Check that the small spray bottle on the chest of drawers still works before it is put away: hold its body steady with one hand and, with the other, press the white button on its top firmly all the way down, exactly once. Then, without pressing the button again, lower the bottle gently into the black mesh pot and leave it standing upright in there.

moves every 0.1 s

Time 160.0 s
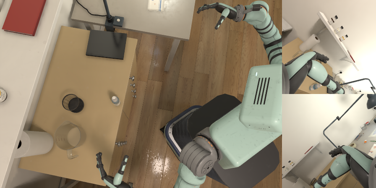C577 R566685370420500439439505579081t513490603i518589604m503590605e666739370 L476673239500491600593463497081t513510603i518411604m503411605e530732171

R501499499 L501499499
Rt506503501i500503499m500501500
Rt531522501i501508497m500508499
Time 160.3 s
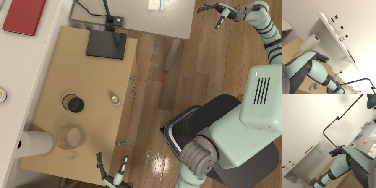C577 R566685370420500439439505579081t514490604i518589604m503590605e666739370 L476673239500491600593463497081t513510603i518411604m503411605e530732171

Rt549548489i503521488m500519496
R501498500t543570472i504527481m500530487
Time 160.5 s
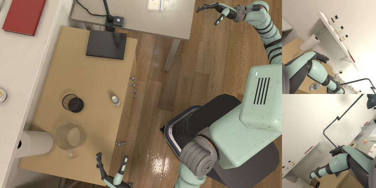C577 R566685370420500439439505579077t542508604i519597601m503598604e666739370 L476673239500491600593463497081t513510603i518411604m503411605e530732171

Rt510576460i504523481m500529483 L501498500
Rt487556468i502514486m500516489
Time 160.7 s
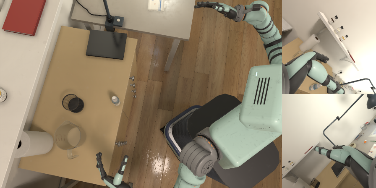C577 R566685371420500439439505579049t567556581i522615588m503619595e666738370 L476673239500491600593463497081t513510603i518411604m503411605e530732171

Rt484528483i501503497m500508493
Rt491508496i499499501m500502498
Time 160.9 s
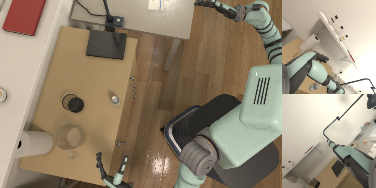C577 R566685371420500439439505579027t554583565i522619584m503625590e666738370 L476673239500491600593463497081t513510603i518411604m503411605e530732171

Rt496494505i494479516m500480512
Rt492482510i492451523m500440514
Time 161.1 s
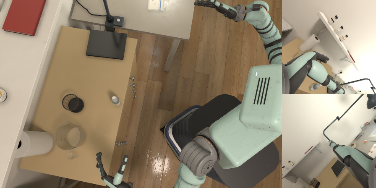C577 R566685371420500439439505579023t551583566i520614589m503622592e666738370 L476673239500491600593463497081t513510603i518411604m503411605e530732171

Rt483471509i494433517m501417487
Rt474463500i497445506m502435462
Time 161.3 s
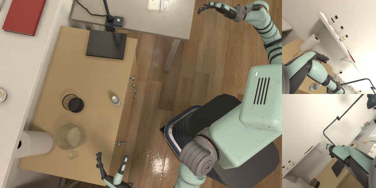C577 R566685371420500439439505579000t543569574i514575607m504568602e666738370 L476673239500491600593463497081t513510603i518411604m503411605e530732171

Rt476469494m502468463
Ri501483496m501493482
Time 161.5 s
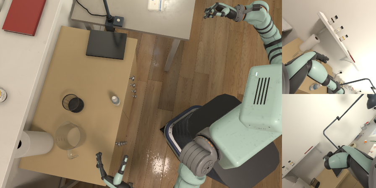C577 R566685371420500439439505579000t527547572i514547606m505538570e666738370 L476673239500491600593463497081t513510603i518411604m503411605e530732171

Rt492490498i501492498m500498494
Rt497498498m500500496 Lt500499500
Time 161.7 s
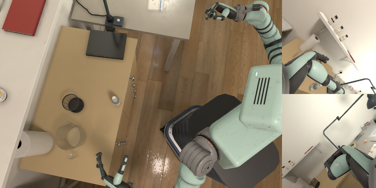C577 R566685371420500439439505579000t520539569i514541605m505537566e666738370 L476673239500491600593463497081t513510603i518411604m503411605e530732171

R493501495504499500500t498498499i500499500m500500497 L500506504497501502500t500494501i500506501m500506500
R480505488510497500500 L498517512493503504500t500489501i500511501m500512500
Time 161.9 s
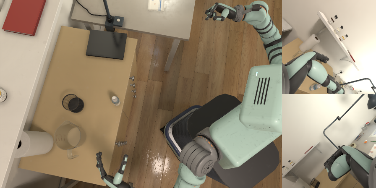C577 R565685370421501439439503579000t519538568i514540605m505537563e665738370 L476675240501493600593464497081t513508604i518413605m503412605e530732171

R470509482514495500500t499499499 L495528519490505506500t500492501i500512501m500512500
R465511479516494500500 L493534522487507507500t500494500i500504500m500505500e489516513
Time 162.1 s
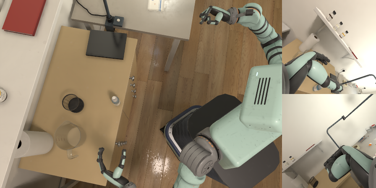C577 R559688366423508436436495577000t518537568i514540605m505537563e660738372 L475681244505500600595468496068t513501605i518421606m503421605e529735173

R464512477518493499500 L493537524485507508500t500495500i500504500m500505500
R465512477518493499500 L493537525485507508500
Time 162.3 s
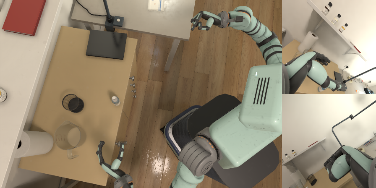C577 R550691361427517434432486572000t518537567i514540605m505537563e654736373 L473690250510512599596473493064t513499605i518423606m503422605e526739176

R466513477518494500500e470495504 L494537526485507508500t500489500i500507500m500505499
R466514476518494500500e469496502 L494537526485506509500t500499500i500501500m500501500
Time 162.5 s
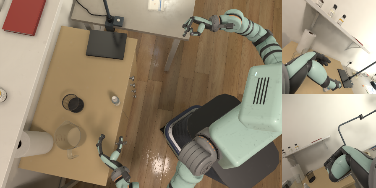C577 R543694356430526433429477566000t518537567i514540604m505537563e648735374 L472699256514523596597479491057t513495605i518426606m503426605e524741179

R466514475518494499500e469493502 L494537526485506509500
R467515475518494499500e470491502 L494537526485507508500e488511515
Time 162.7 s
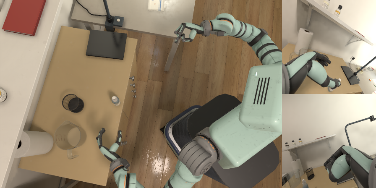C577 R535698351433535434425469559000t518537567i514540604m505537563e641734375 L470708262517534592598484488056t513494605i518426606m503426605e522744182

R468515475518493500500e470491501 L494538526485507508500e488511516
R469515475518493500500e469490500 L494538526485506508500e488510516
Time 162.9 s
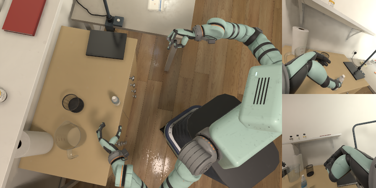C577 R527702346437544436422461550000t518537567i514540604m505537563e634732375 L469717267520545587598489484058t513496605i518426606m503425605e519747186

R470514474518494500500e469489498 L494537526485506508500e488509516
R471514473518494499500e469488497 L494536525485506509500e488508517
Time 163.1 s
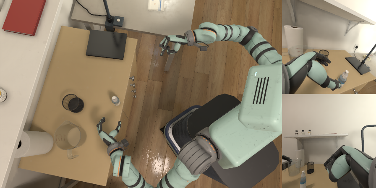C577 R520706340440553440420455540000t518537567i514540604m505537563e628730375 L467726273521556580598492480058t513496605i518426606m503425605e517749190

R472514472518494499500 L495534524486506508500e489508517
R473514472518494500500 L496531522487506507500e489507517
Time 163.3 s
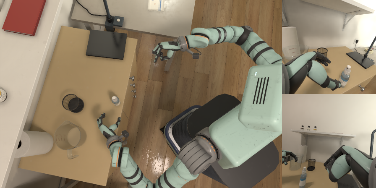C577 R514710334444561444418451530000t518537567i514540604m505537563e621727374 L466734279521565573597496476058t513496605i518426606m503425605e515751193

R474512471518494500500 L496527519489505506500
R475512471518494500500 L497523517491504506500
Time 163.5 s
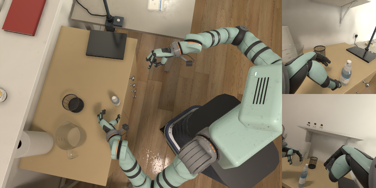C577 R508713328446568451417448519000t518537567i514540604m505537563e614724372 L465741283521572566596498472058t513496605i518426606m503425605e513752197

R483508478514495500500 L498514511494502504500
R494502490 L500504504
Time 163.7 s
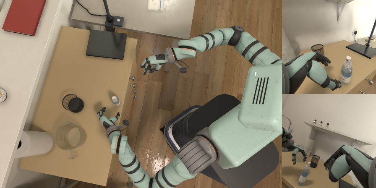C577 R503716323448574456416447510000t518537567i514540604m505537563e609721370 L464745286520576562595500470058t513496605i518426606m503425605e512753199

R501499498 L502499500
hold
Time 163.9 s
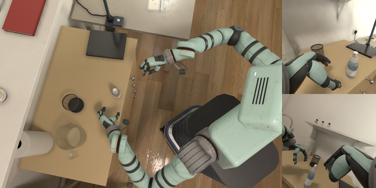C577 R503716323448574457416446509000t518537567i514540604m505537563e608720370 L464746286519576562595500470058t513496605i518426606m503425605e512753199

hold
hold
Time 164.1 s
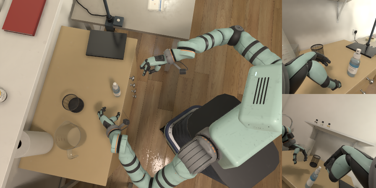C577 R503716323448574457416446509000t518537567i514540604m505537563e608720370 L464745286519576562595500470058t513496605i518426606m503425605e512753199

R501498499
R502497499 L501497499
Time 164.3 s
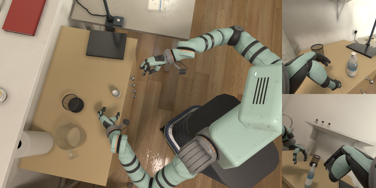C577 R503716323448574457416447509000t518537567i514540604m505537563e608720370 L464746286519576562595500470058t513496605i518426606m503425605e512753199

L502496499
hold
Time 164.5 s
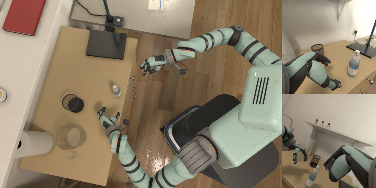C577 R503716323448574457416446509000t518537567i514540604m505537563e608720370 L464745285519576562595500470058t513496605i518426606m503425605e512753199

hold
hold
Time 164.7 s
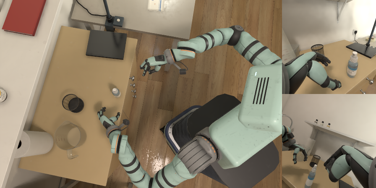C577 R503716323448574457416446509000t518537567i514540604m505537563e608720370 L464745285519576562595500470058t513496605i518426606m503425605e512753199

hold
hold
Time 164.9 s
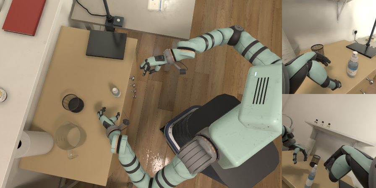C577 R503716323448574457416446509000t518537567i514540604m505537563e608720370 L464745285519576562595500470058t513496605i518426606m503425605e512753199

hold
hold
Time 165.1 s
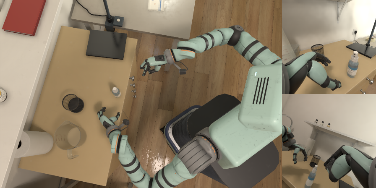C577 R503716323448574457416446509000t518537567i514540604m505537563e608720370 L464745285519576562595500470058t513496605i518426606m503425605e512753199

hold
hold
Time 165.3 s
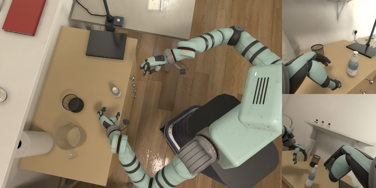C577 R503716323448574457416446509000t518537567i514540604m505537563e608720370 L464745285519576562595500470058t513496605i518426606m503425605e512753199

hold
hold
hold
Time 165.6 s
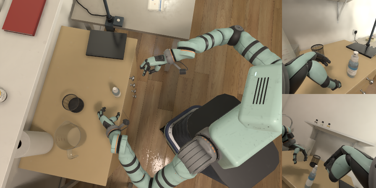C577 R503716323448574457416446509000t518537567i514540604m505537563e608720370 L464745285519576562595500470058t513496605i518426606m503425605e512753199

R497501499504500500500 L502504514499502500500
R493504499507500499500 L502509529499503500500
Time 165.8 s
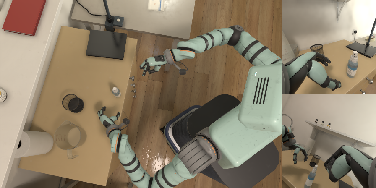C577 R502716323448575459416446508000t518537567i514540604m505537563e608720370 L464746288520577561595500469058t513496605i518426606m503425605e511753200

R491506499508500499500 L503512537500503500500e491512530
R491505499508499500500 L505514539500503501500e494514533
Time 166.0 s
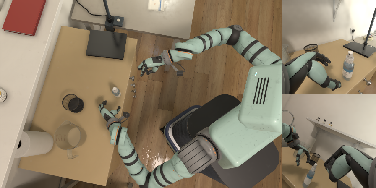C577 R500718323449578463415447505000t518537567i514540604m505537563e606718370 L465749296522577560594499466058t513496605i518426606m503425605e508755206

R491505498508499500500 L506513535500503501500e496512529
R492505498508499500500e491488497 L507512529500503500500
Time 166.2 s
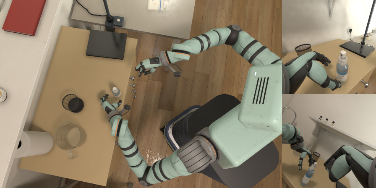C577 R498720323450580467415447501000t518537567i514540604m505537563e604716369 L466753304523577560593500464058t513496605i518426606m503425605e507758213

R493504498508500499500e491486498 L507510523500502500500
R494503499507500499500e492487498 L506508517500502500500
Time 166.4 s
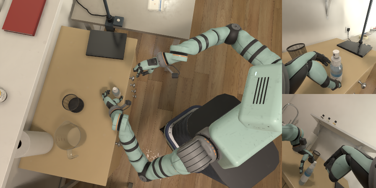C577 R496721323450582472415447497000t518537567i514540604m505537563e602713368 L467755309524577559593500463058t513496605i518426606m503425605e507759217

R496502499e495493499 L504503509
L502499502
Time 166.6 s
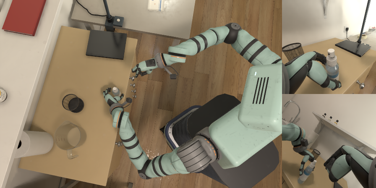C577 R494722323451583475415448495000t518537567i514540604m505537563e601711368 L467757312525577559592499461058t513496605i518426606m503425605e507760219

hold
hold
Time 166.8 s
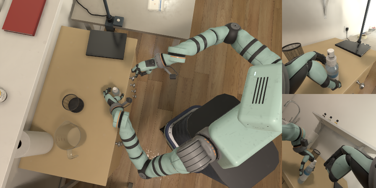C577 R494722323451583474415448495000t518537567i514540604m505537563e601711368 L468757312525577559592500462058t513496605i518426606m503425605e507760219

hold
R490500495 Lt500497500i500502500m500503500
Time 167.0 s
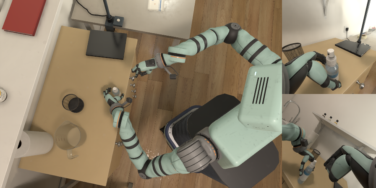C577 R494722323451583474415448495000t518537567i514540604m505537563e601711368 L468757312525577559592500462058t513496605i518426606m503425605e507760219

R478501490e480488486 Lt500495500i500504500m500505500
R470502487e475483481 Lm500505500
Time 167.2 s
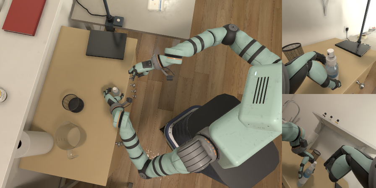C577 R489723321451583474415448495000t518537567i514540604m505537563e596709365 L468757312525577559592500462054t513494605i518427606m503428605e507760219

R467503487e472482476 Lt500495500i500504500m500505500
R468505487e473481474 Lt500496500i500504500m500505500
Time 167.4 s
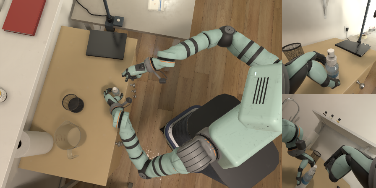C577 R482724318451583474415448495000t518537567i514540604m505537563e590705360 L467757312525577559592500462049t513491605i518430606m504431605e507760219

R472507489e475482473 L502498500t500496500i500504500m500505500
R477509491e480489475 Lt500496500i500505500m500505500
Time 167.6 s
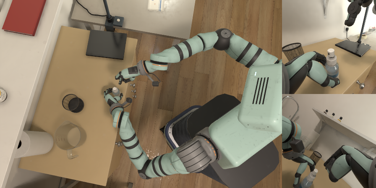C577 R475726315451583474415448495000t518537567i514540604m505537563e585701355 L468757312525577559592500462044t513489605i518432606m504434605e508760219

R482511493e484497477 Lt500496500i500505500m500505500
R489512496 Lt500496500i500505500m500505500
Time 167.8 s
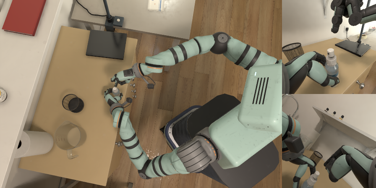C577 R470729314451583474415448495000t518537567i514540604m505537563e582700350 L468757312525577559592500462038t513487605i518435606m504437605e508760219

R495511498 Lt500496500i500506500m500505500
R499506498 Lt500496500i500506500m500501500
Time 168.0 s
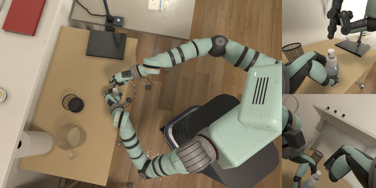C577 R469732313451583474415448495000t518537567i514540604m505537563e580701348 L468757312525577559592500462035t513486605i518438606m504439606e508760219

R501501499 Lt500499500i500501500m500501500
Lt500491499i500505499m500503499
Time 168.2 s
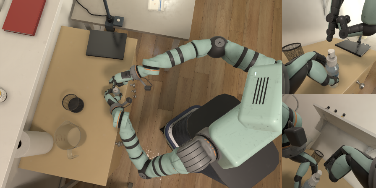C577 R468732313451583474415448495000t518537567i514540604m505537563e580701347 L468757312525577559592500462035t513486605i518439606m504439606e508760219

Lt501483496i500510497m500506498
Lt502477494i499514496m500508497
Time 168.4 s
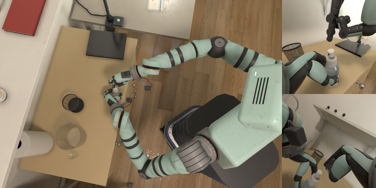C577 R468732313451583474415448495000t518537567i514540604m505537563e580701347 L468757312525577559592500462033t513485605i518439606m503439605e508760219

hold
R504498499 Lt502478494i499515496m500509497
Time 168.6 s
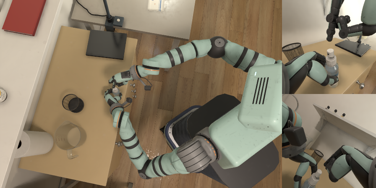C577 R468732313451583474415448495000t518537567i514540604m505537563e580701347 L468757312525577559592500462031t513484604i517440605m503440605e508760219

L502498500
R504498499 Lm501509498
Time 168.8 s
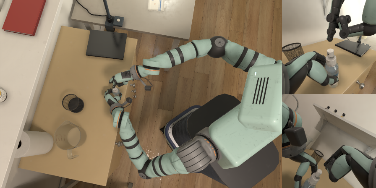C577 R469732313451583474415448495000t518537567i514540604m505537563e580701347 L468757312525577559592500462031t513484604i517440605m503440605e508760219

hold
hold
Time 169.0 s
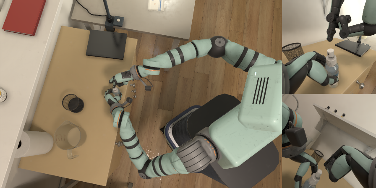C577 R469732313451583474415448495000t518537567i514540604m505537563e580702348 L468757312525577559592500462031t513484604i517440605m503440605e508760219

hold
R502503499
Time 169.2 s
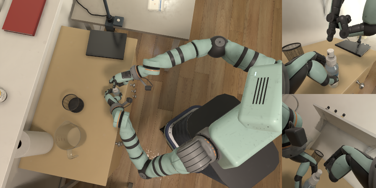C577 R469732313451583474415448495000t518537567i514540604m505537563e580702348 L468757312525577559592500462031t513484604i517440605m504440605e508760219

R502508498501500501500
R502509498
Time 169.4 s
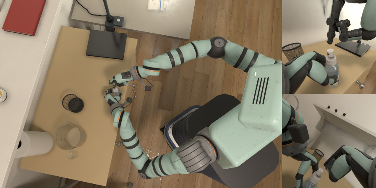C577 R469734313450583475415448495000t518537567i514540604m505537563e580703347 L468757312525577559592500462031t513484604i518440605m504440605e508760219

R503508498
R503508499
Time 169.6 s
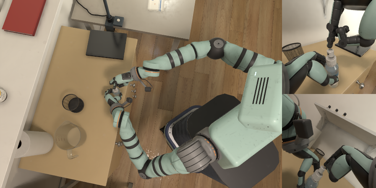C577 R469736313450583475415447495000t518537567i514540604m505537563e580705347 L468757312525577559592500462031t513484604i518440605m504440605e508760219

R502508499
R502508499
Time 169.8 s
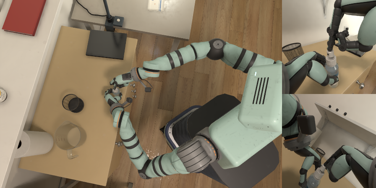C577 R469738313450583475415447495000t518537567i514540605m505537563e580706347 L468757312525577559592500462031t513484604i518440605m504440605e508760219

R502509500
R502509500
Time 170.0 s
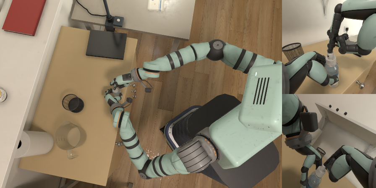C577 R469739313450583475415447495000t518537567i514541605m505537563e580707346 L468757312525577559592500462031t513483604i518439605m504440606e508760219

R502510500
R501510499500500499500
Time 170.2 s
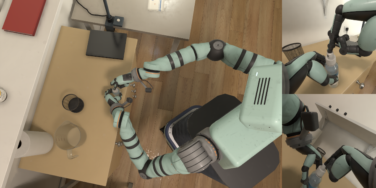C577 R469739313449582475416446495000t518537567i514543606m505537563e581707346 L468757312525577559592500462031t513483604i518439606m504439606e508760219

L501498501
hold
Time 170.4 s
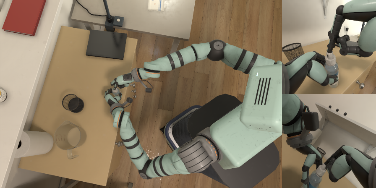C577 R469740313449582475416446495000t518537567i514545606m505537563e580707346 L468757312525577559592500462031t513482604i517439606m503439606e508760219

Ri501494498
R500507500
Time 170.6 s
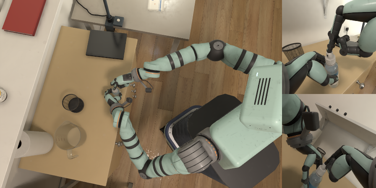C577 R469740313449582475416446495000t518537567i514545606m505537563e580707346 L468757312525577559592500462031t513482604i517439606m503439606e507760219

R500500500i501493498 Lt501480495i500517496
R500491499i502490497
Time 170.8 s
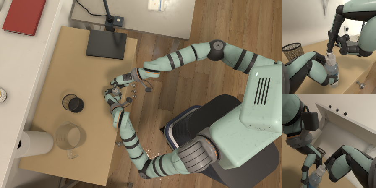C577 R469739313449582475416447495000t518537567i514543606m505537563e580707346 L468757312525577559592499462031t513483604i518439606m503439606e507760219

R501482498
R503478498i501494498
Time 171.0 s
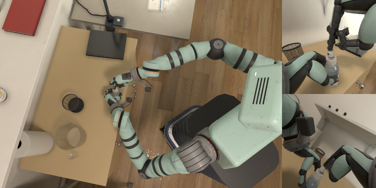C577 R469736313450583475415447495000t518537567i515538604m505537563e580704347 L468757312525577559592499462031t513484604i518440606m504440606e507760219

R503483499i500499500
Ri500501500
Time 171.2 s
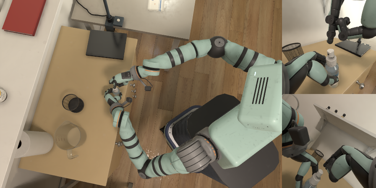C577 R469732313450583475415447495000t518537567i515537603m505537563e580701347 L468757312525577559592500462031t513484604i518440606m504440606e507760219

hold
Ri499504501
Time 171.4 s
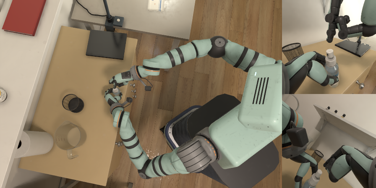C577 R469732313450583475415447495000t517536568i515537603m505537563e580701347 L468757312525577559592500462031t513484604i518440606m504440606e507760219

R504497500 Lt501483496i499511497m500507498
R509491502 Lt500494499i500504499m500502499
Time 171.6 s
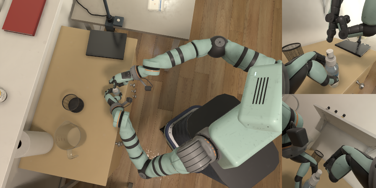C577 R469732313450583475415447495000t517536568i515538604m505537563e580701348 L468757312525577559592500462031t513484604i518440606m504440606e507760219

R516486504 Lt500501500i500499500m500499500
R525485507i500501501 Lt500501500i500499500
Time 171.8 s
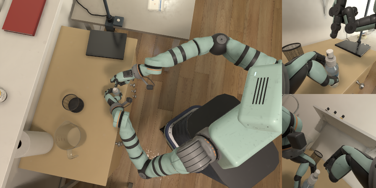C577 R472729314450583475415447495000t517536568i515538604m505537563e583700351 L468757312525577559592500462034t513485605i518439606m504439606e507760219

R531487510 Lt500501500i500498500m500498500
R532489511 Lt500502500i500498500m500497500
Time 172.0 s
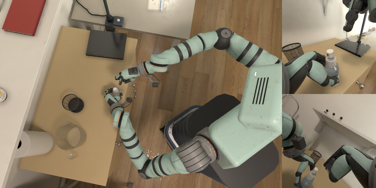C577 R478726316450583475415447495000t518537568i515539604m505537563e587700358 L468757312525577559592500462036t513487605i518438606m504438606e507760219

R531490510i500502501 L501497499t500505500i500493500m500494500
R529492509 L501488499501500500500t500508500i500490500m500490500
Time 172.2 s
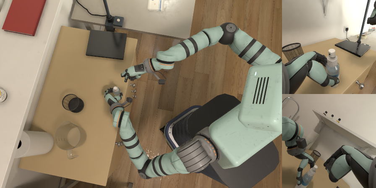C577 R484724319450583475415447495000t518537567i515539604m505537563e593700363 L468756312525577559592500462040t513488605i519436606m504436606e507760219

R526494508 L502478500502500500500t500506500i499492500m500492500
R523495507 L502475501502500500500t500503500
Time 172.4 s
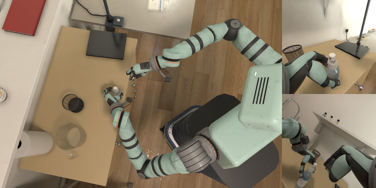C577 R490723321450583475415447495000t518537567i515541605m505537563e597700367 L468752312525576560592500462051t513493605i518429606m504429606e505759219

R520495506 L501478500502500499500
R512497503 L501486500
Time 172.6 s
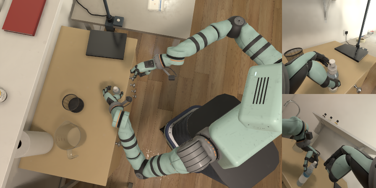C577 R494722322450583475415447495000t518537567i515541605m505537563e601699370 L468747312525575561592500462053t512494605i518428606m504428606e503757219

R505499500
hold
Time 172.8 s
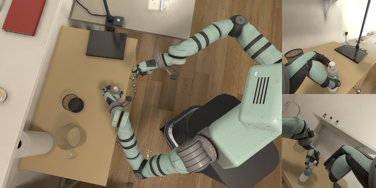C577 R495722322450583475415447495000t518537567i515541605m505537563e601699370 L468746312526575561592500462053t512494605i518428606m504428606e502756219

L501498499
hold
R502498500
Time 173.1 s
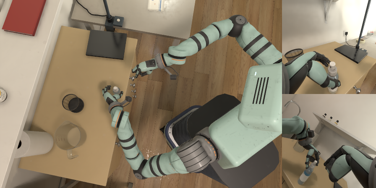C577 R495722322450583475415447495000t518537567i515541605m505537563e601699370 L468746312526575561592500461053t512494605i518428606m504428606e502756219

L502497501t500495500i500504500m500505500
L502496502
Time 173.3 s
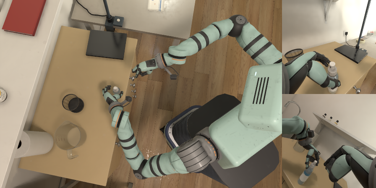C577 R495722323450583475415447495000t518537567i515541605m505537563e601699370 L468746312526575561592500462052t513493605i518429606m504429606e502756219

L502496502501499500500t500495500m500505500
Lt500496500i500504500m500506500
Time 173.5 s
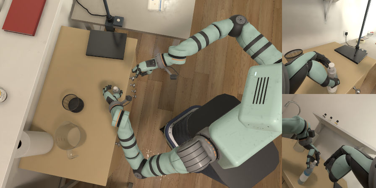C577 R495722323450583475415447495000t518537567i515541605m505537563e601699370 L468746313525574562593500462045t513489605i518432606m504433606e502756220

Lt500496500i500505500m500506500
Lt500496500i500505500m500506500
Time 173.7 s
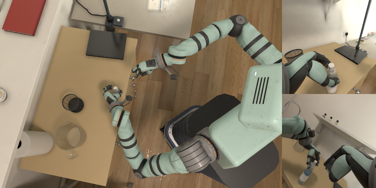C577 R495722323450583475415447495000t518537567i515541605m505537563e601699370 L468745313525574562593500462039t513487605i518434606m504436606e502756220

Lt500496500i500506500m500506500
Lt500496500i500506500m500506500
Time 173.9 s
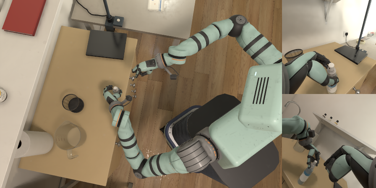C577 R495722322450583475415447495000t518537567i515541605m505537563e601699370 L468745313525574562593500462034t513485605i517437606m504440606e502756220

Lt500496500i500507500m500506500
Lt500495500i500507500m500506500
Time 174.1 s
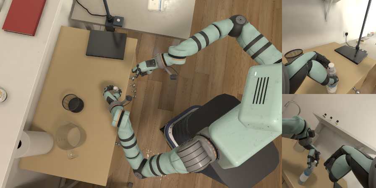C577 R495722322450583475415447495000t518537567i515541605m505537563e601699370 L468745313525574562593500462028t513483605i517441606m504443606e502756220

Lt500495500i500507500m500506500
Lt500495500i500507500
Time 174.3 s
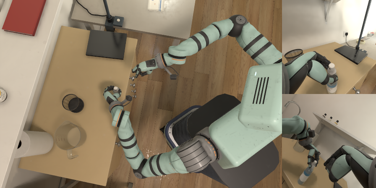C577 R495722322450583475415447495000t518537567i515541605m505537563e601699370 L468745313525574562593500462023t513481605i517446606m504446606e502756220

Lt500500499i500507500m500501499
Lt500495499i500503499m500503499
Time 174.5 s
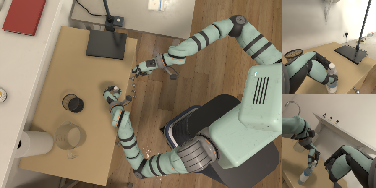C577 R495722322450583475415447495000t518537567i515541605m505537563e601699370 L468745313525574562593500462022t513482605i518448606m504447606e502756220

L501498500t501488497i500506497m500505498
Lt501482496i500508496m500506498
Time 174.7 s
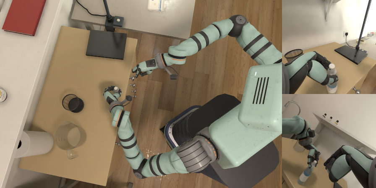C577 R495722322450583475415447495000t518537567i515541605m505537563e601699370 L468745313525574562593500462021t513481605i518449606m504447606e502756220

Lt502482495i499509496
L501491499m500506498
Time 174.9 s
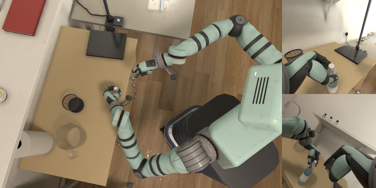C577 R495722323450583475415447495000t518537567i515541605m505537563e601699370 L468745313525574562593500462020t513480604i518449605m503447606e502756220

L501480499t501483496
L499469499500497501500t501484496i500510497m500507497e482486507
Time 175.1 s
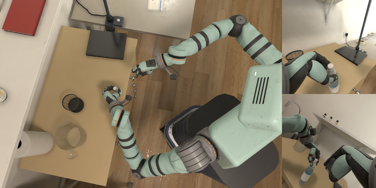C577 R495722323450583475415447495000t518537567i515541605m505537563e601699370 L468742313525574562593500462019t513479604i517448605m503447606e499754220

L495461497500492501500e477480509
L488457495500487500500e474473507
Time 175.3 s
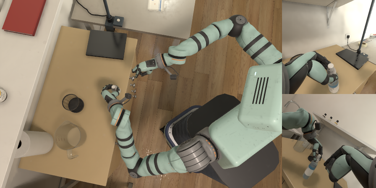C577 R495722323450583475415447495000t518537567i515541605m505537563e601699370 L467734312521574563595501468019t513479604i518448605m503447606e494750222

L481458493500484500500e474469506
L473464490500483500500e478472505
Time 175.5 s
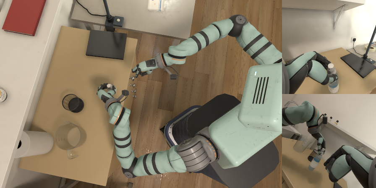C577 R495722323450583475415447495000t518537567i515541605m505537563e601699370 L462725311514574565598500479019t513480604i518449605m503447606e489743223

L466472488500482500500e484477505
L461480486500482500500e489484505
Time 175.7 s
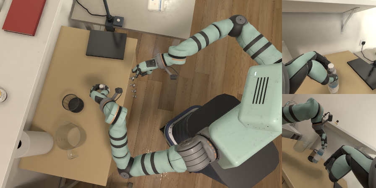C577 R495722323450583475415447495000t518537567i515541605m505537563e601699370 L454719309505574567600500493019t513480604i518449605m503447606e485738223

L459487485500482501500
L458494486500483501500
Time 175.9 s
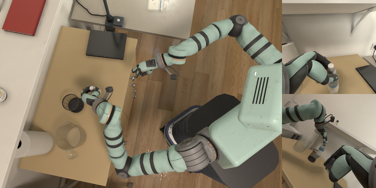C577 R495722322450583475415447495000t518537567i515541605m505537563e601699370 L444717305496574567600500506019t513480604i518449605m503447606e483735224

L458497486500483501500
L461499487500483501500
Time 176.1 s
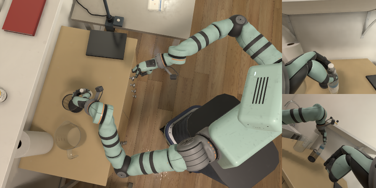C577 R495722323450583475415447495000t518537567i515541605m505537563e601699370 L434716302488574566598500518019t513480604i518449605m503447606e482733225

L465500488500485501500
L470500490500487501500
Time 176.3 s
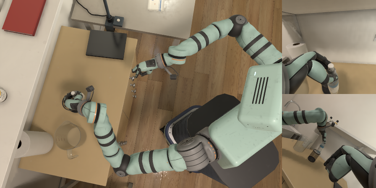C577 R495722323450583475415447495000t518537567i515541605m505537563e601699370 L426716300481574564596500529019t513480604i518449605m503447606e481732226

L474500491500489501500
L479499493500491501500
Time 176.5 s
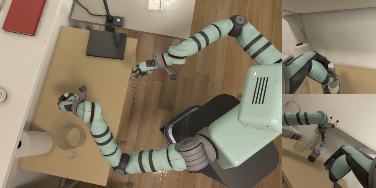C577 R495722323450583475415447495000t518537567i515541605m505537563e601699370 L419717298475574562593500537019t513480604i518449605m503447606e481731228

L484499494500493501500
L491499496500495500500
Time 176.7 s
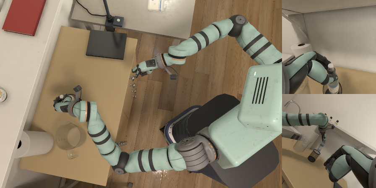C577 R495722323450583475415447495000t518537567i515541605m505537563e601699370 L415717297472574561591500542019t513480604i518449605m503447606e480730229

hold
L501498500
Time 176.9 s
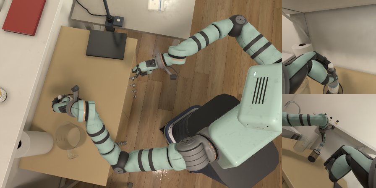C577 R495722323450583475415447495000t518537567i515541605m505537563e601699370 L414717296471574560590500544019t513480604i518449605m503447606e480730229

L501498500500500501500
hold
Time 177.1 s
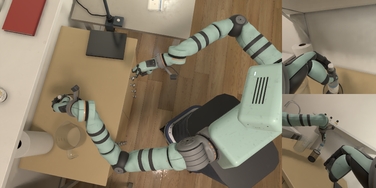C577 R495722323450583475415447495000t518537567i515541605m505537563e601699370 L414717296470574560590500544019t513480604i518449605m503447606e480730229

hold
L503509500
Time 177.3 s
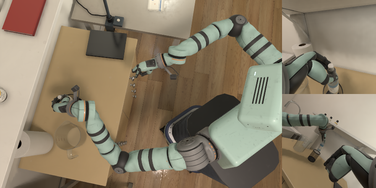C577 R495722323450583475415447495000t518537567i515541605m505537563e601699370 L414717296470574560590500544019t513480604i518449605m503447606e480730229

L503522500t500484496
L502531500
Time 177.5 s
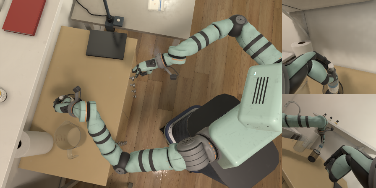C577 R495722323450583475415447495000t518537567i515541605m505537563e601699370 L414722296470574560590500544019t513480604i518449605m503447606e481733228

L502535499
L502533499
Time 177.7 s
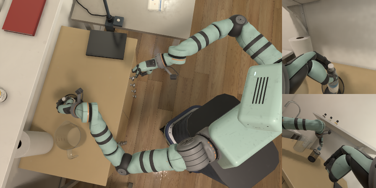C577 R495722323450583475415447495000t518537567i515541605m505537563e601699370 L414730296470574560590500544019t513480604i518449605m503447606e484737226

L502529500
L502524500
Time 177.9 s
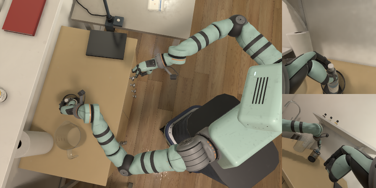C577 R495722322450583475415447495000t518537567i515541605m505537563e601699370 L414737296470574560590500544019t513480604i518449605m503447606e486740225

L502518500
L502511500
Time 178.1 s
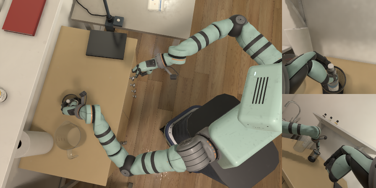C577 R495722323450583475415447495000t518537567i515541605m505537563e601699370 L414742297470574560590500544019t513480604i518449605m503447606e487742224

L501504499
L501501499
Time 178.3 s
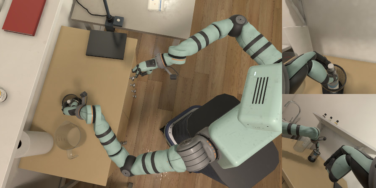C577 R495722323450583475415447495000t518537567i515541605m505537563e601699370 L414744296470574560590500544019t513480604i518449605m503447606e488743224

L502500500
L502499500
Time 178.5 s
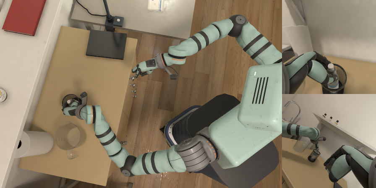C577 R495722323450583475415447495000t518537567i515541605m505537563e601699370 L414744296470574560590500544019t513480604i518449605m503447606e488743224

hold
hold
Lt500492499i499505499m501503499
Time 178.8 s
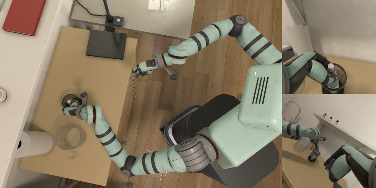C577 R495722323450583475415447495000t518537567i515541605m505537563e601699370 L414744296470574560590500544019t513480604i518449605m503447606e488743224

Lt499500500i500501500m500501500
Lt500501500i500499500m500499500
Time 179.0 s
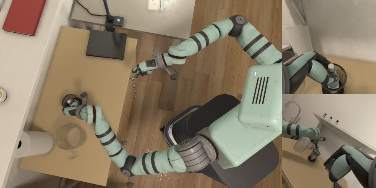C577 R495722323450583475415447495000t518537567i515541605m505537563e601699370 L414744296470574560590500544021t512481605i518448606m503447606e488743224

Lt500501500i500498500m500498500
Lt500501500i500497500m500497500
Lt500502500i500497500m500497500
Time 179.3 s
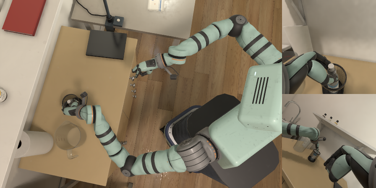C577 R495722323450583475415447495000t518537567i515541605m505537563e601699370 L414744296470574560590500544024t513482605i518446606m503445606e488743224

Lt500506500i500491500m500491500
Lt500504500
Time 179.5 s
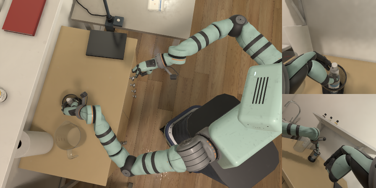C577 R495722323450583475415447495000t518537567i515541605m505537563e601699370 L414744296470574560590500544029t512484605i518443606m503442606e488743224

Lt500501500
Lm500498499
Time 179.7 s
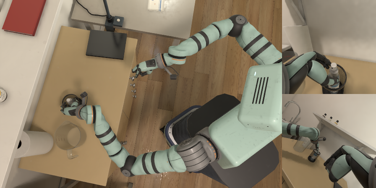C577 R495722322450583475415447495000t518537567i515541605m505537563e601699370 L414744296470574560590500544036t512486605i518438606m503437606e488743224

hold
hold
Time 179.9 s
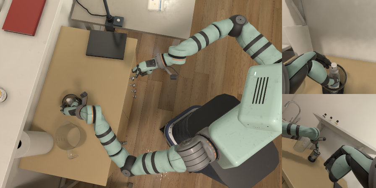C577 R495722323450583475415447495000t518537567i515541605m505537563e601699370 L414744296470574560590500544036t513485605i518437606m503437605e488743224

L502495498t500499500
L504488494
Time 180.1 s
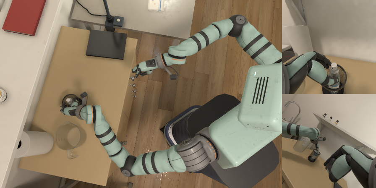C577 R495722323450583475415447495000t518537567i515541605m505537563e601699370 L414744296470574560590500544036t513485605i518437606m503437605e488743224

L507481489
L509475485e497491490
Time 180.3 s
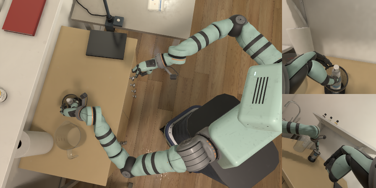C577 R495722323450583475415447495000t518537567i515541605m505537563e601699370 L416740294470574560590500544035t513485605i518437606m503437605e488742222

L511470482
L512468479
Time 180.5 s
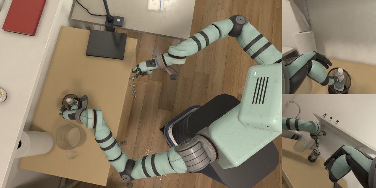C577 R495722322450583475415447495000t518537567i515541605m505537563e601699370 L418734290470574560590500544035t513484605i518437606m503437605e487740219

L512469478
L511471480
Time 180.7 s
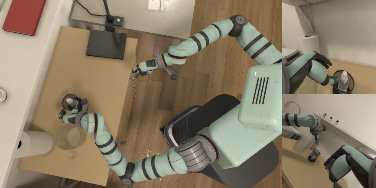C577 R495722322450583475415447495000t518537567i515541605m505537563e601699370 L420728285470574560590500544035t513484605i518437606m503437605e487738216

L510474482
L509477484
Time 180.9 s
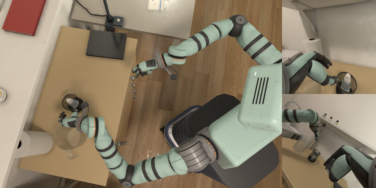C577 R495722323450583475415447495000t518537567i515541605m505537563e601699370 L422722281470574560590500544035t513484605i518437606m503437605e487736214

L507483489
L504492495
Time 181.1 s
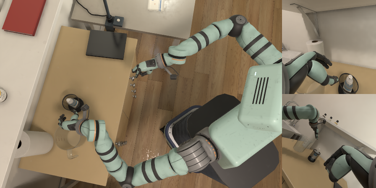C577 R495722322450583475415447495000t518537567i515541605m505537563e601699370 L423719279470574560590500544035t513484605i518437606m503437605e487735213

hold
hold
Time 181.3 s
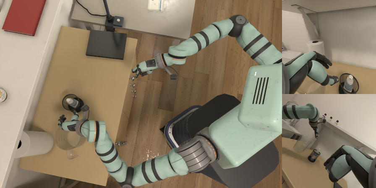C577 R495722322450583475415447495000t518537567i515541605m505537563e601699370 L423718278470574560590500544035t513484605i518437606m503437605e487735213

hold
hold
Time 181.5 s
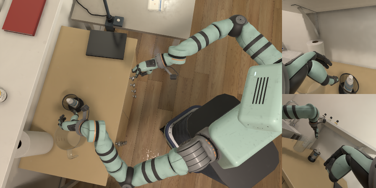C577 R495722323450583475415447495000t518537567i515541605m505537563e601699370 L423719278470574560590500544035t513484605i518437606m503437605e487735213

hold
hold
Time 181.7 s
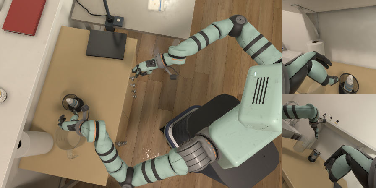C577 R495722322450583475415447495000t518537567i515541605m505537563e601699370 L423719278470574560590500544035t513484605i518437606m503437605e487735213

hold
hold
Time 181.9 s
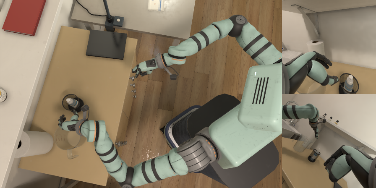C577 R495722322450583475415447495000t518537567i515541605m505537563e601699370 L423719278470574560590500544035t513484605i518437606m503437605e487735213

done
